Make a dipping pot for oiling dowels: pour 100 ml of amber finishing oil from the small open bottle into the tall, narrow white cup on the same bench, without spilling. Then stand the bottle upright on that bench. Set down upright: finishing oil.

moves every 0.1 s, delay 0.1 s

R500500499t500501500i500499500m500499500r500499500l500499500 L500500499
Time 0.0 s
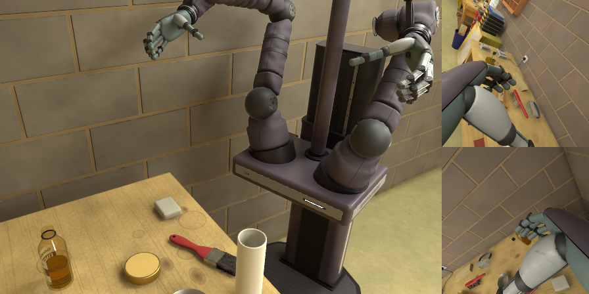C529 R473563512525531408404520481114t515476637i521609641m504609641r487610636l472611618e559561620 L581559439414535463458492590114t515524637i521391641m504391641r487390636l472389618e656576560

R497503497t500511502i500488500m500488500r500488500l501490503
R493508493500501501500t500506502i500497501m500498500r500494500l500496502
R487516487501502501500t500522506i500487501m500491500r500491500l500493501
R482523481501503502500t500505501i500499500m500499500
R476532475501504502500t500519502i500490500m500493500
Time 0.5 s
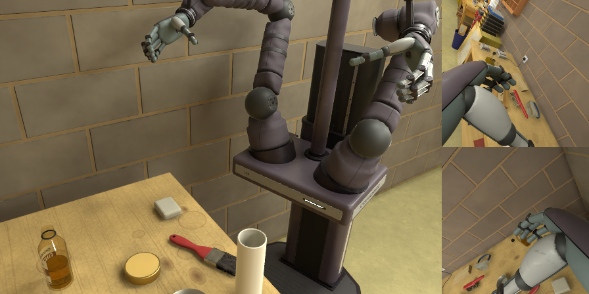C529 R470567509523532408403519482090t515493643i521597642m504600641r488599636l472601621e556559618 L581559439414534463458492590114t515524637i521391641m504391641r487390636l472389618e656576560

R470538470501505502500t500493497i500500499m500497500
R466544466501506502500t500506501i500493500m500495500 L499500499
R463547463501507503500t500491498i500501499m500499500
R463549462501507503500t500494499i500503500m500501500
R462549462501507504500
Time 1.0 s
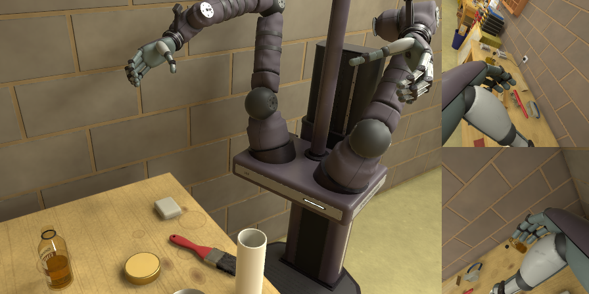C529 R457584496515533407402515490090t515491641i521595641m504596641r488598636l472601620e544551609 L581559439414535463458492590114t515524637i521391641m504391641r487390636l472389618e656576560

R463550462502507503500t500496499i500502500m500501500
R463550462502507503500
R463550462502507503500
R463550462501507504500
R464550462501507504500
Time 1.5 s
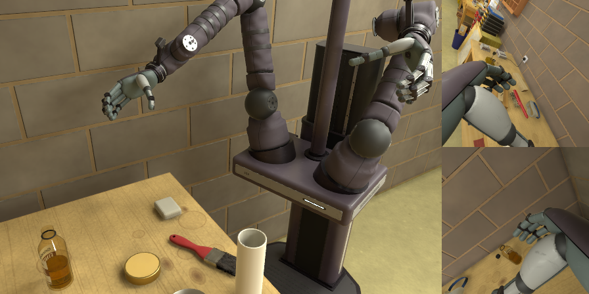C529 R442603481506536407401511498096t515487640i521597641m504598641r488598636l472601620e524545592 L581559439414535463458492590114t515524637i521391641m504391641r487390636l472389618e656576560

R465551462501507504500
R465551461501507503500
R466551461501507503500
R467552461501507503500
R468552461501507504500
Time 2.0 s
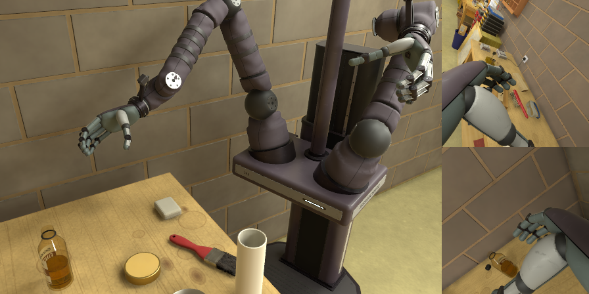C529 R428623466496537407400507507096t515487640i521597641m504598641r488598636l472601620e503548571 L581559439414535463458492590114t515524637i521391641m504391641r487390636l472389618e656576560

R470552460502507504500
R472552460502507503500
R476549461501507503500e462533448
R479545465501506503500
R485538470501505503500
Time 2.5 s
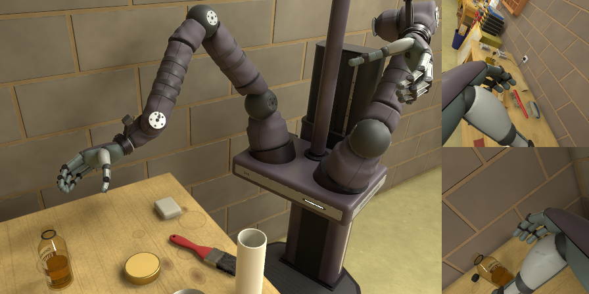C529 R416644450486539409401502516096t515487640i521597641m504598641r488598636l472601620e486560549 L581559439414535463458492590114t515524637i521391641m504391641r487390636l472389618e656576560

R490531476501504502500
R495521483
R498512491500502501500
hold
hold
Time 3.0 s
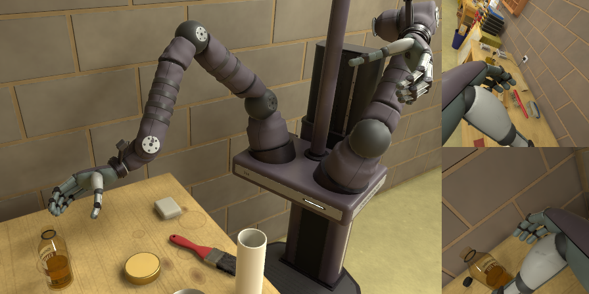C529 R413653444482539410402500520096t515487640i521597641m504598641r488598636l472601620e482567540 L581559439414535463458492590114t515524637i521391641m504391641r487390636l472389618e656576560

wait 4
R501498501
hold
hold
hold
R500499499t500501500m500499500r500499500l500498500
R499503496499500500500t500505500i500496500m500495500r500495500l500494500
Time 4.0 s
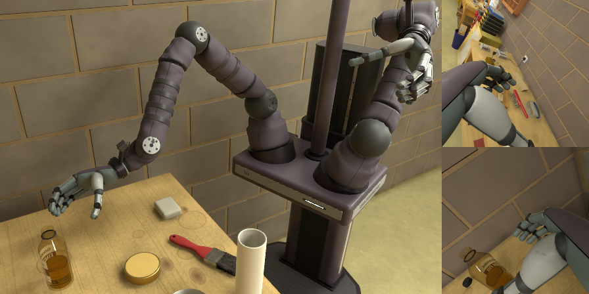C529 R413652444482539410402500520095t515487640i521597641m504597641r488598636l472600620e482567540 L581559439414535463458492590114t515524637i521391641m504391641r487390636l472389618e656575560

R499507492498500500500
R498513486496500501500t500504500i500496500m500495500r500495500l500494500
R497517480495500501500t500503500i500496500m500495500r500495500l500496500
R496520474493500501500t500503500i500496500
R494521469492500502500t500499500i500501500m500500499r500497500
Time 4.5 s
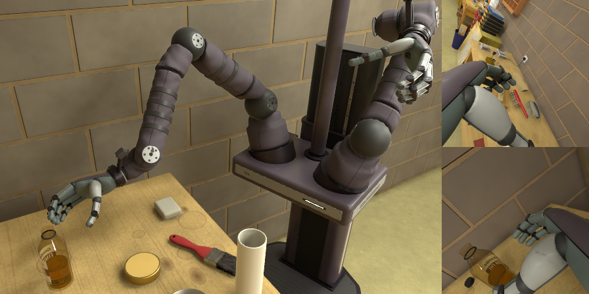C529 R412657438482535408402500520082t515493640i521591641m504589641r488590636l472592620e478573535 L581559439414535463458492590114t515524637i521391641m504391641r487390636l472389618e656576560

R494521466492500502500t500509501i500495500m500497500
R493519465492500502500t500502500i500498500m500499500
R494514467493500501500t500512501i500493500m500496500
R495510471493501501500t500497499i500499500m500499500
R496506477t500497499i500501500m500501500
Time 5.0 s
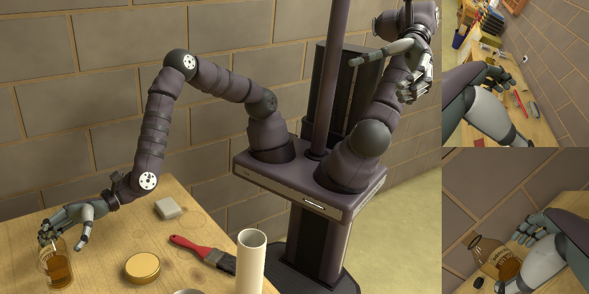C529 R409664424481525405402500520070t515501641i521586641m504587640r488589636l472591620e474586526 L581559439414535463458492590114t515524637i521391641m504391641r487390636l472389618e656575560

R497504482496500501500
R498502489m500501500
hold
hold
hold
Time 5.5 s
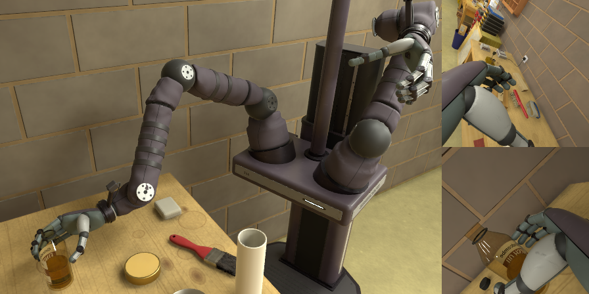C529 R408665419481521404402500520077t515496639i521588641m504588640r488589636l472591620e473590523 L581559439414535463458492590114t515524637i521391641m504391641r487390636l472389618e656575560

hold
R500498498t500510500i500489500m500489500r500489500l500489500
R498499494t500505501i500498500m500499500r500494500l500494500
R498499491t500503500i500497500m500497500r500497500
R497500491t500502500i500496500m500496500r500497500l500497500
R499499494t500502500i500495500m500495500
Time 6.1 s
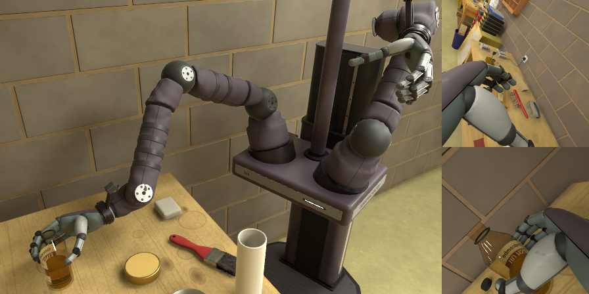C529 R408665417481521404402500520066t515502640i521582641m504583641r488582636l472584620e473591521 L581559439414535463458492590114t515524637i521391641m504391641r487390636l472389618e656575560

R499498497t500503500i500495500m500495500
Rt500501500m500499500
Rt500507500i500496499m500498500r500495500l500495500
Rt500503500i500495500m500495500
Rt500499500i500495500r500495500l500495500
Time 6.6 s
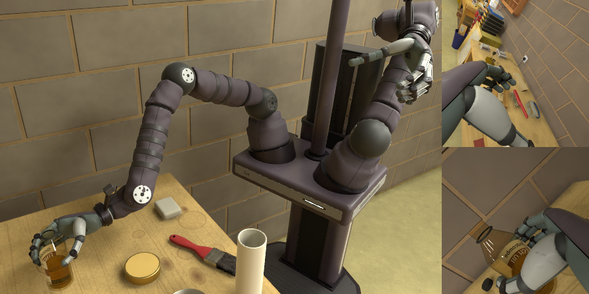C529 R407665416481521404402500520054t515507640i521575640m504577641r488575636l472577620e473592521 L581559439414535463458492590114t515524637i521391641m504391641r487390636l472389618e656575560

Ri500495500m500495500r500499500l500495500
Ri500495500m500495500l500495500
Ri500495500m500495500l500495500
Ri500495500m499500500l500495500
Ri500498500m500501500l500495500
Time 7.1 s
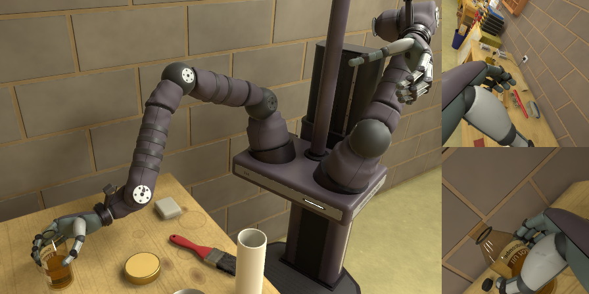C529 R407665416481521404402500520051t515503640i521568641m504571641r488574636l472570621e473592521 L581559439414535463458492590114t515524637i521391641m504391641r487390636l472389618e656575560

Rt500510499i500497499m500498499r500499500
Rt501518499i500493498m500495499r500498499l500499500
Rt501523498i499490497m500493498r500497499l500499500
Rt499519498i499488497
Rt499521497i499486496m500491498
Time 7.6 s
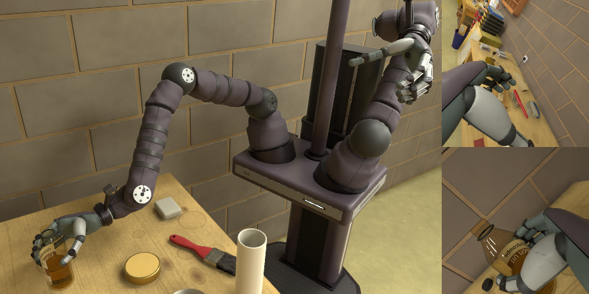C529 R407665416481521404402500520047t517508640i521569641m504571641r488573636l472569621e473592521 L581559439414535463458492590114t515524637i521391641m504391641r487390636l472389618e656575560

Rr500498500
Rt498520497
hold
hold
R501492501
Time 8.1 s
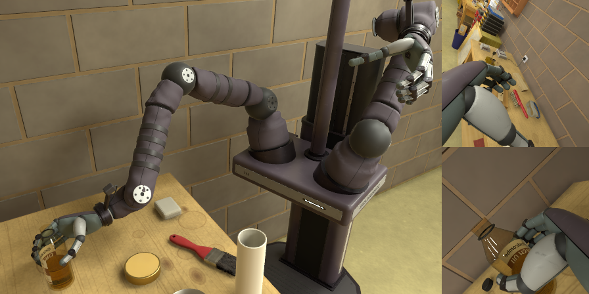C529 R407665416481521404402500520046t517509640i521569641m503571641r487573636l472569621e473592521 L581559439414535463458492590114t515524637i521391641m504391641r487390636l472389618e656575560

R503483501
R507470501500500502500
R514459501502499504500
R525452501505498508500
R535449502508497513500
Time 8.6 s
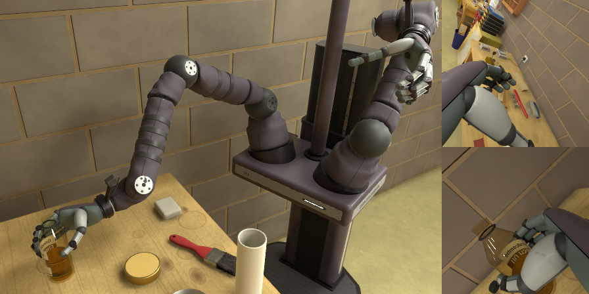C529 R410654416481522404402496519046t516509640i521569641m503571641r487573636l472569621e477584523 L581559439414535463458492590114t515524637i521391641m504391641r487390636l472389618e656576560

R544454502510496517500
R549460503511495520500t498519497m501491497r501497499l501498499
R550468503512495521500
R550473503512495521500
R549478502512495521500
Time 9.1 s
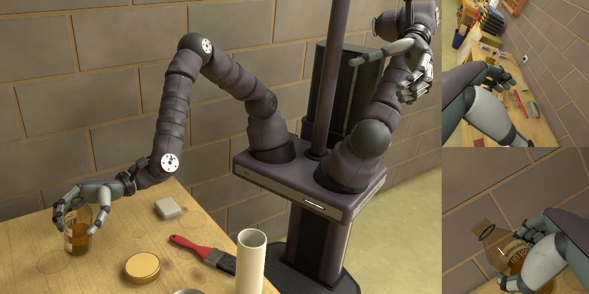C529 R429639417479531407405469511046t516509640i521568641m504571641r488573636l473569620e487570526 L581559439414535463458492590114t515524637i521391641m504391641r487390636l472389618e656575560

R548482502512494521500
R548485501512494521500
R548486501512494521500
R548489501512495521500
R548490501512495521500
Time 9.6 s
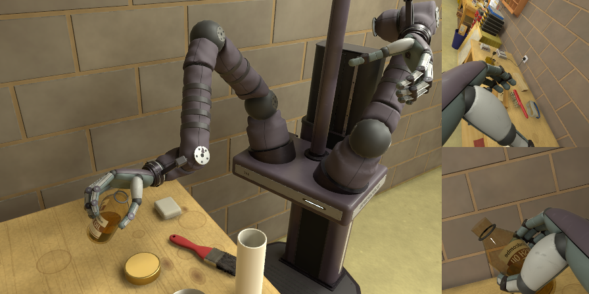C529 R447634418476540412418443497046t516509640i521568641m504571641r488573636l473569620e496562527 L581559439414535463458492590114t515524637i521391641m504391641r487390636l472389618e656575560

R550492501512495520500t497519497l500499500
R550492500512494521500
R552493500512494521500
R553495499513495521500
R557497499512495520500
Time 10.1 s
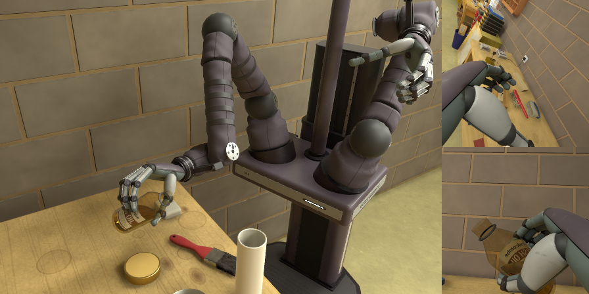C529 R467632419470546417438424480046t515509640i521568641m504571641r488573636l473569620e504558527 L581559439414535463458492590114t515524637i521391641m504391641r487390636l472389618e656575560

R559498498512495520500
R557500497511495518500
R553501495509496516500
R544503495507497512500
R534503495505498508500
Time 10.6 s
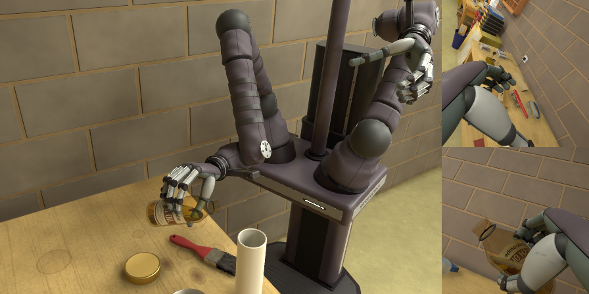C529 R488632417462549422459415466046t515509640i521568641m504571641r488573636l473569620e513555524 L581559439414535463458492590114t515524637i521391641m504391641r487390636l472389618e656575560

R521502496
R511500498501499502500
hold
hold
hold
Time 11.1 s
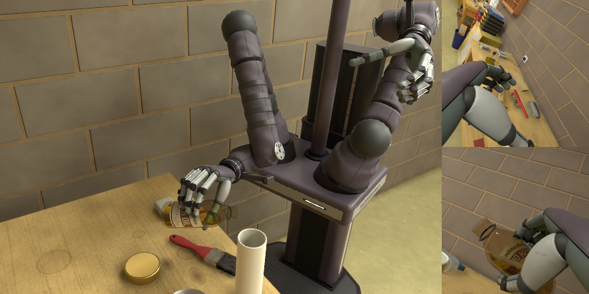C529 R493633416462550422463415464046t515509640i521568641m504571641r488573636l473569620e516555522 L581559439414535463458492590114t515524637i521391641m504391641r487390636l472389618e656575560

R505501499502501504500
R509502497504502508500
R514502495506502513500
R516501494507503517500
R515499494507503518500
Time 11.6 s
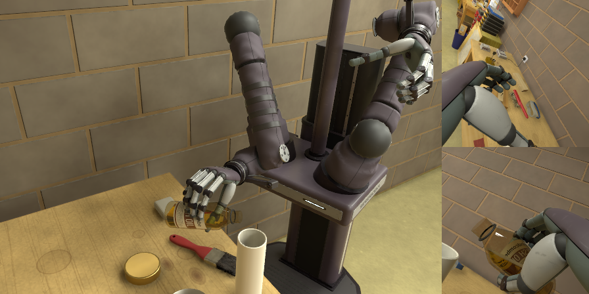C529 R496634415454549426472413460046t515509640i521568641m504571641r488573636l473569620e519556520 L581559439414535463458492590114t515524637i521391641m504391641r487390636l472389618e656575560

R513497495506502517500t501521497l500499500
R509496497505501514500
R505495499504501511500
R502496500503500507500
R501496501502500505500
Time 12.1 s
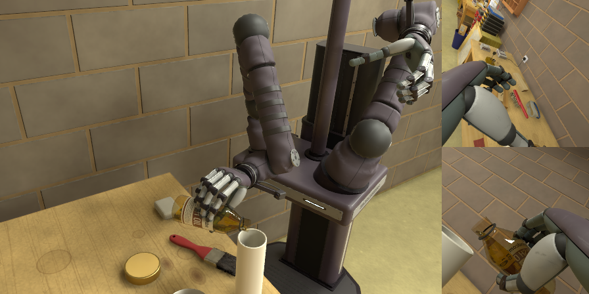C529 R500632414444544430488412454046t517509640i521568641m504571641r488572636l473568620e524557517 L581559439414535463458492590114t515524637i521391641m504391641r487390636l472389618e656575560

hold
R501498501501500502500
hold
R500498500501500502500
hold
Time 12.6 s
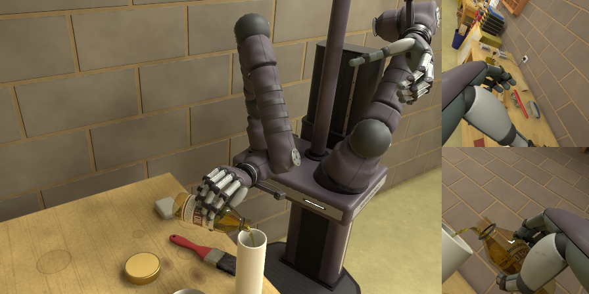C529 R500632414443543430491412453046t517509640i521568641m504571641r488572636l473568620e524557517 L581559439414535463458492590114t515524637i521391641m504391641r487390636l472389618e656575560

R500498501
R501498501500500501500
R501498501500500502500
hold
R500498501501500502500
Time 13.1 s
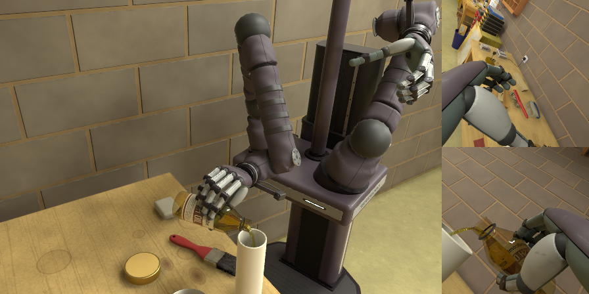C529 R500631414442542431493412453046t517509640i521568641m504571641r488572636l473568620e524557517 L581559439414535463458492590114t515524637i521391641m504391641r487390636l472389618e656575560

hold
R500498501
R500498501500500501500
R500498501500500502500
hold
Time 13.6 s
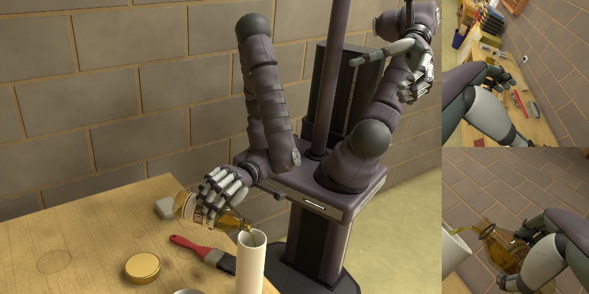C529 R500631414441542431494412452046t517509640i521568641m504571641r488572636l473568620e525556517 L581559439414535463458492590114t515524637i521391641m504391641r487390636l472389618e656575560

R500498500501500502500
hold
R500498500
R500498501500500501500
hold
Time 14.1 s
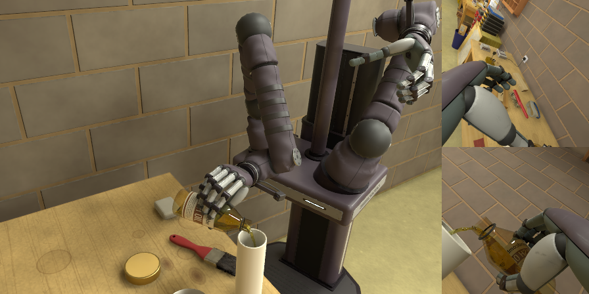C529 R500630414440541431496413451046t517509640i521568641m504571641r488572636l473568620e525556517 L581559439414535463458492590114t515524637i521391641m504391641r487390636l472389618e656575560

R500498501501500501500
R500499501501500501500
R500498501501500502500
hold
hold
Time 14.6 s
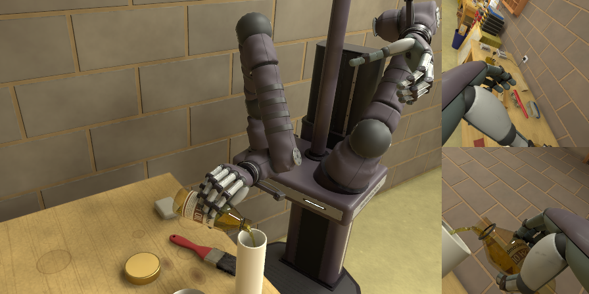C529 R500630414439541432497413451046t517509640i521568641m504571641r488572636l473568620e525556518 L581559439414535463458492590114t515524637i521391641m504391641r487390636l472389618e656575560

R500499501500500501500
hold
R501498501500500501500
hold
R501498500501500501500
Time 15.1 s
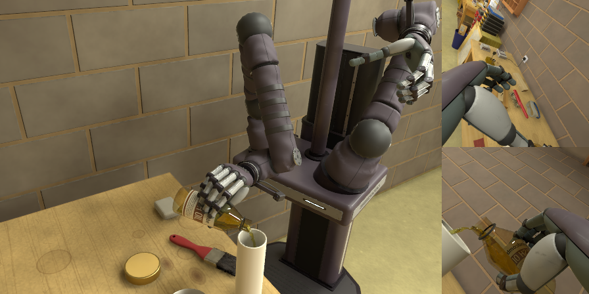C529 R500630414439540432499413451046t517509640i521568641m504571641r488572636l473568620e525556517 L581559439414535463458492590114t515524637i521391641m504391641r487390636l472389618e656575560

hold
R500499500501500501500
hold
R500498501500500501500
hold
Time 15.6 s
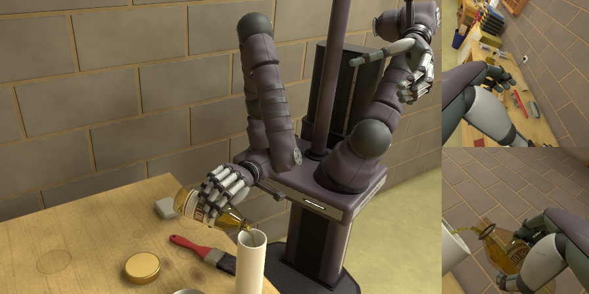C529 R500630413438540432499414450046t517509640i521568641m504571641r488572636l473568620e526556518 L581559439414535463458492590114t515524637i521391641m504391641r487390636l472389618e656575560

R500498501500500501500
hold
R500499501500500501500
hold
R500499501500500501500
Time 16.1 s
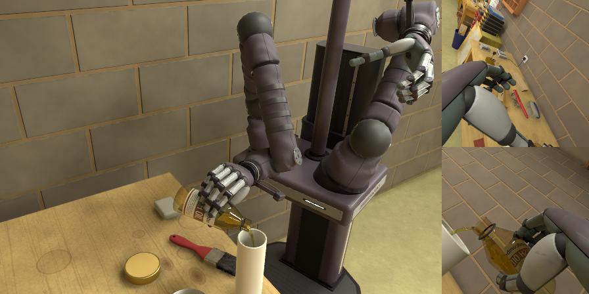C529 R500629414438539432501414450046t517509640i521568641m504571641r488572636l473568620e526556518 L581559439414535463458492590114t515524637i521391641m504391641r487390636l472389618e656575560

hold
hold
hold
hold
R500499501501500501500
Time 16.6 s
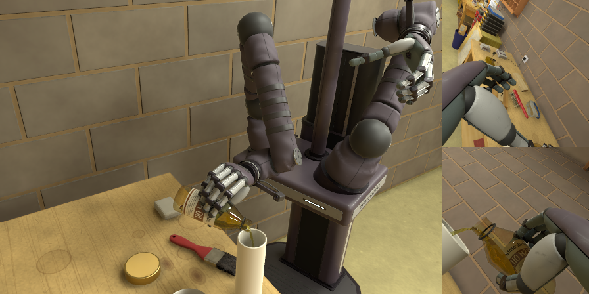C529 R500629414438539432501414450046t517509640i521568641m504571641r488572636l473568620e526556518 L581559439414535463458492590114t515524637i521391641m504391641r487390636l472389618e656575560

hold
hold
R500499501500500500500
R499501501498500496500
R498504501497500493500
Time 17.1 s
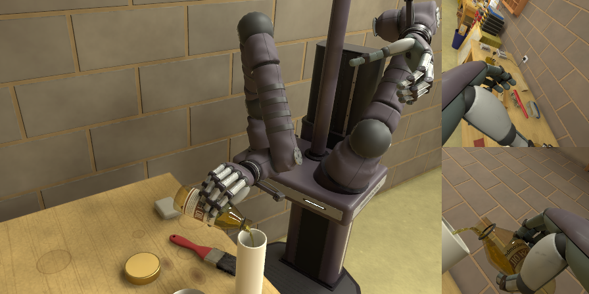C529 R500629414438539432501414449046t517509640i521568641m504571641r488572636l473568620e526556518 L581559439414535463458492590114t515524637i521391641m504391641r487390636l472389618e656575560

R497507502495500488500
R497509502495500486500
R497509502495500486500
R497508502495500487500
R498505501
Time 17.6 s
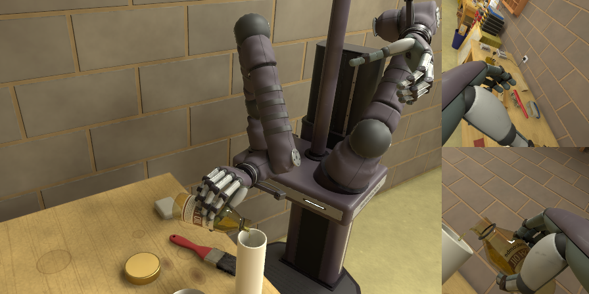C529 R500633414445545430486412455046t517509640i521568641m504571641r488572636l473568620e523557517 L581559439414535463458492590114t515524637i521391641m504391641r487390636l472389618e656575560

R498503501498500495500
hold
hold
hold
hold
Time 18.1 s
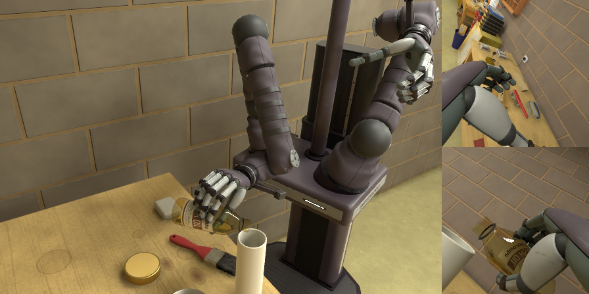C529 R499634414447546429483412456046t517509640i521568641m504571641r488572636l473568620e523557517 L581559439414535463458492590114t515524637i521391641m504391641r487390636l472389618e656575560

hold
hold
hold
hold
hold
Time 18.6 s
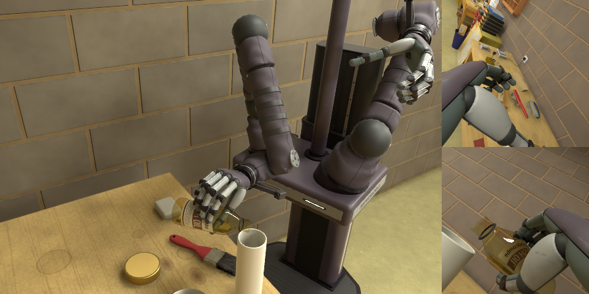C529 R499634414447546429483412456046t517509640i521568641m504571641r488572636l473568620e523557517 L581559439414535463458492590114t515524637i521391641m504391641r487390636l472389618e656575560

hold
hold
hold
R499501502499500497500
R499503502497500493500
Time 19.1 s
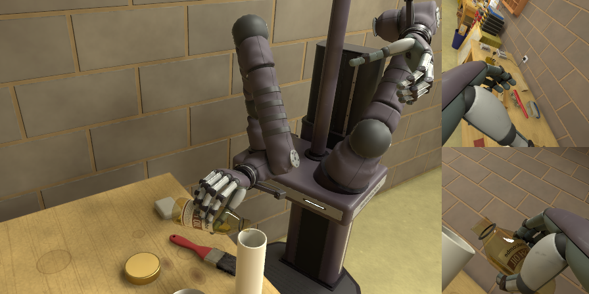C529 R499634414447546429482412456046t517509640i521568641m504571641r488572636l473568620e523557517 L581559439414535463458492590114t515524637i521391641m504391641r487390636l472389618e656575560

R498505502496499488500
R498506502494499485500
R495505503493499482500
R491503504492499480500
R482499507492499479500
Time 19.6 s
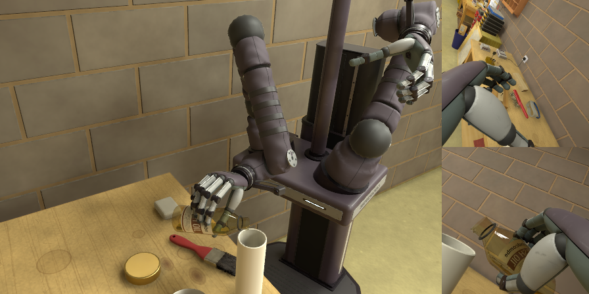C529 R499636414458550425465414463046t517509640i521568641m504571641r488572636l473568620e519558517 L581559439414535463458492590114t515524637i521391641m504391641r487390636l472389618e656575560

R472496509491500480500
R456493510491502481500
R443493510491503482500
R433494508490505482500
R430497507489506481500
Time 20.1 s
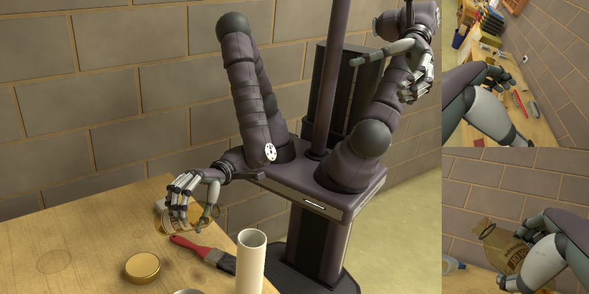C529 R482635417469550419442423474046t517509640i521568641m504571641r488572636l473568620e509557524 L581559439414535463458492590114t515524637i521391641m504391641r487390636l472389618e656576560

R432498505488507480500
R435500504488507480500
R438502502488507480500
R440504502488507480500
R442506501488506479500
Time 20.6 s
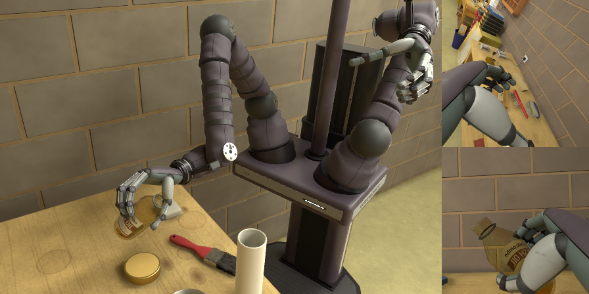C529 R457635417475545414421439491046t517509640i521568641m504571641r488572636l473568620e499561527 L581559439414535463458492590114t515524637i521391641m504391641r487390636l472389618e656576560

R443507501488506479500
R443509501488507479500
R443512501488507480500
R442515500488507480500
R441519500488507480500
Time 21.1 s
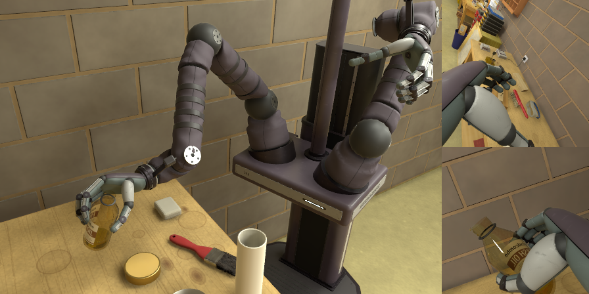C529 R434639417479537409407464507046t517509640i521568641m504571641r488572636l473568620e489567527 L581559439414535463458492590114t515524637i521391641m504391641r487390636l472389618e656576560

R441526500488507480500
R442533500489506481500
R448540500490505483500
R457544500492505486500
R470544500495504491500
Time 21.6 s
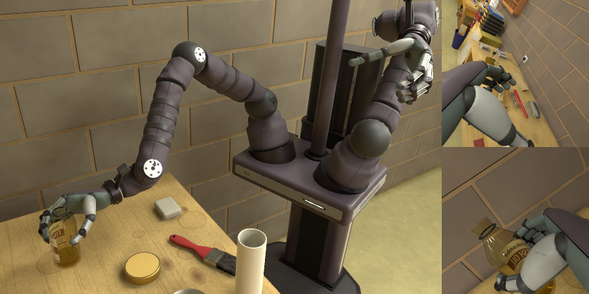C529 R412651416480528406402490518046t517509640i521568641m504571641r488573636l473568620e479581524 L581559439414535463458492590114t515524637i521391641m504391641r487390636l472389618e656576560

R481540500497502495500
R491531500
R496523501
R499513501
hold
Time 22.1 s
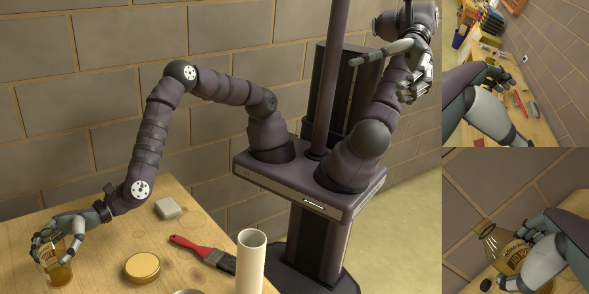C529 R407664415480527406402495519046t517509640i521568641m504571641r488573636l473568620e474590520 L581559439414535463458492590114t515524637i521391641m504391641r487390636l472389618e656575560

hold
hold
hold
hold
hold
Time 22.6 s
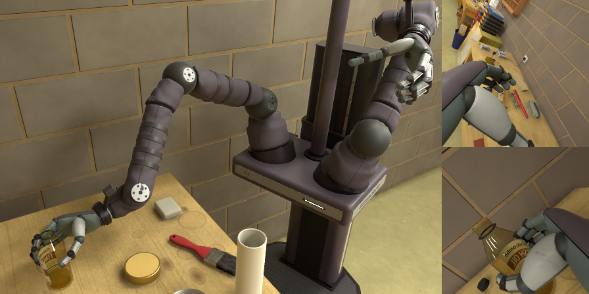C529 R407665416480527406402495519046t517509640i521568641m504571641r488573636l473568620e474591520 L581559439414535463458492590114t515524637i521391641m504391641r487390636l472389618e656575560

R502498500
hold
hold
hold
hold
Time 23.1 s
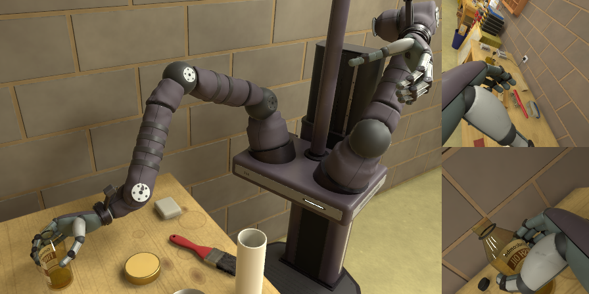C529 R407665415480527406402495519046t517509640i521568641m504571641r488573636l473568620e474591520 L581559439414535463458492590114t515524637i521391641m504391641r487390636l472389618e656575560

Rt500511499i500493499m500495499r500499500
Rt499500500i500499500m500499500r500499500
Rt500498500i500502500m500502500r500502500l500502500
Rt500496500i500504500m500504500r500504500l500505500
Rt499491499i500513499m500512499r500508500l500515501
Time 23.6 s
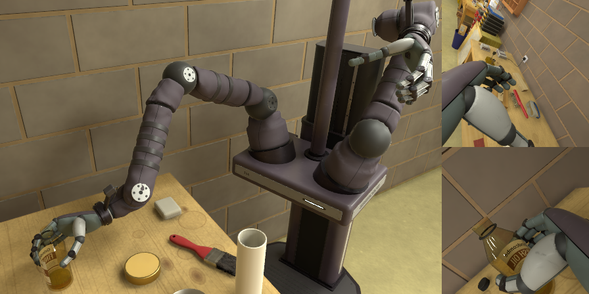C529 R407665415480527406402495519051t517506640i521571641m504573641r488575636l473570620e474591520 L581559439414535463458492590114t515524637i521391641m504391641r487390636l472389618e656575560

Rt499489499i500514499m500512499r500510500l500515500
Rt498494499i500510499m500508499l500512500
Rt499501500i500503500
R501499504t499491500i500512500m500512500r500513500l500514500
R502498508501500499500t500482500i500523500m500523500r500520500l500522499
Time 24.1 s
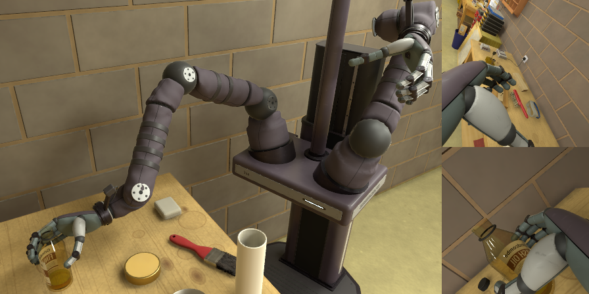C529 R407665415480527406402495519074t515497639i521586641m504586640r488587636l473589621e474591520 L581559439414535463458492590114t515524637i521391641m504391641r487390636l472389618e656575560

R504497515t500481499i500522500m500522500r500520499l500520498
R505495522502500498500r500514500
R507493529503500498500t500495499l500503499
R509489536504500498500t500497499
R511486541505500497500
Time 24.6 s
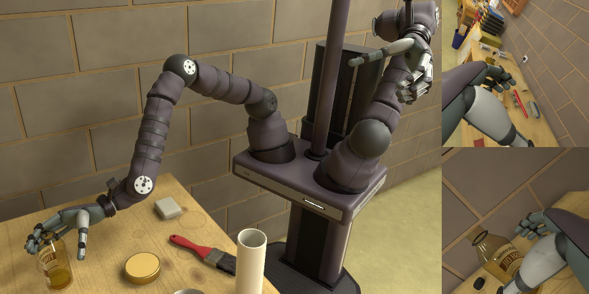C529 R409663424480530407402497520114t515477638i521608641m504608641r488609636l472610619e474584526 L581559439414535463458492590114t515524637i521391641m504391641r487390636l472389618e656575560

R512482544505500497500
R511480542505500497500
R510480538505500497500
R509482532504500498500
R508485525503500498500
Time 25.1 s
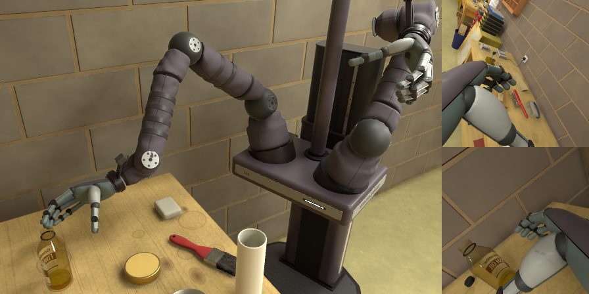C529 R413656440481537409402499520114t515476638i521608641m504608640r488609636l472610619e478571538 L581559439414535463458492590114t515524637i521391641m504391641r487390636l472389618e656575560

R506489518
R504493510502500499500
hold
hold
hold
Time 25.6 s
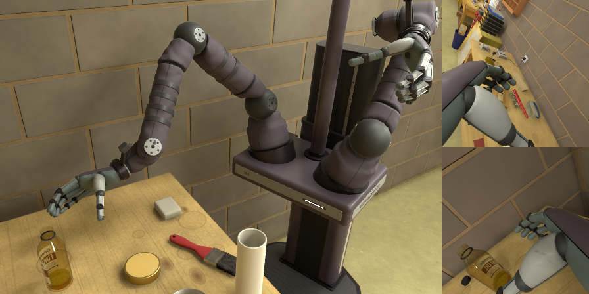C529 R414654444482539410402500520114t515476638i521608641m504608640r488609636l472610619e481567541 L581559439414535463458492590114t515524637i521391641m504391641r487390636l472389618e656575560

hold
hold
hold
hold
hold
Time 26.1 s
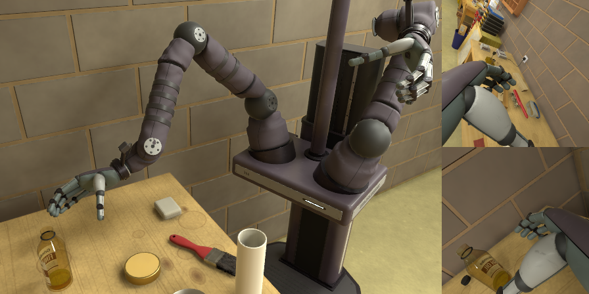C529 R414654444482540410402500520114t515476638i521608641m504608640r488609636l472610619e481567541 L581559439414535463458492590114t515524637i521391641m504391641r487390636l472389618e656575560

hold
hold
hold
hold
hold
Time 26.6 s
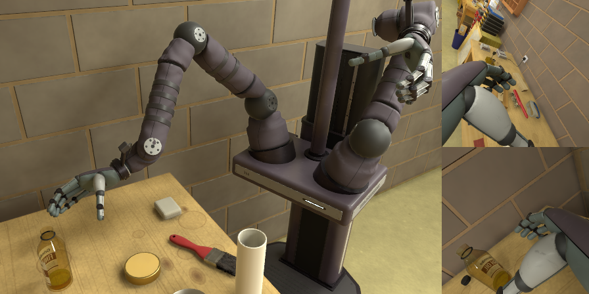C529 R414654444482539410402500520114t515476638i521608641m504608640r488609636l472610619e481567541 L581559439414535463458492590114t515524637i521391641m504391641r487390636l472389618e656575560

hold
hold
hold
hold
hold
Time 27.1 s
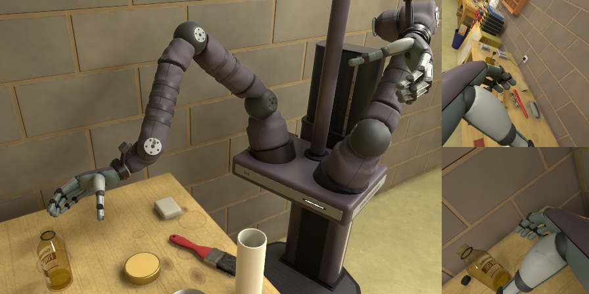C529 R414654444482539410402500520114t515476638i521608641m504608640r488609636l472610619e481567541 L581559439414535463458492590114t515524637i521391641m504391641r487390636l472389618e656575560

done
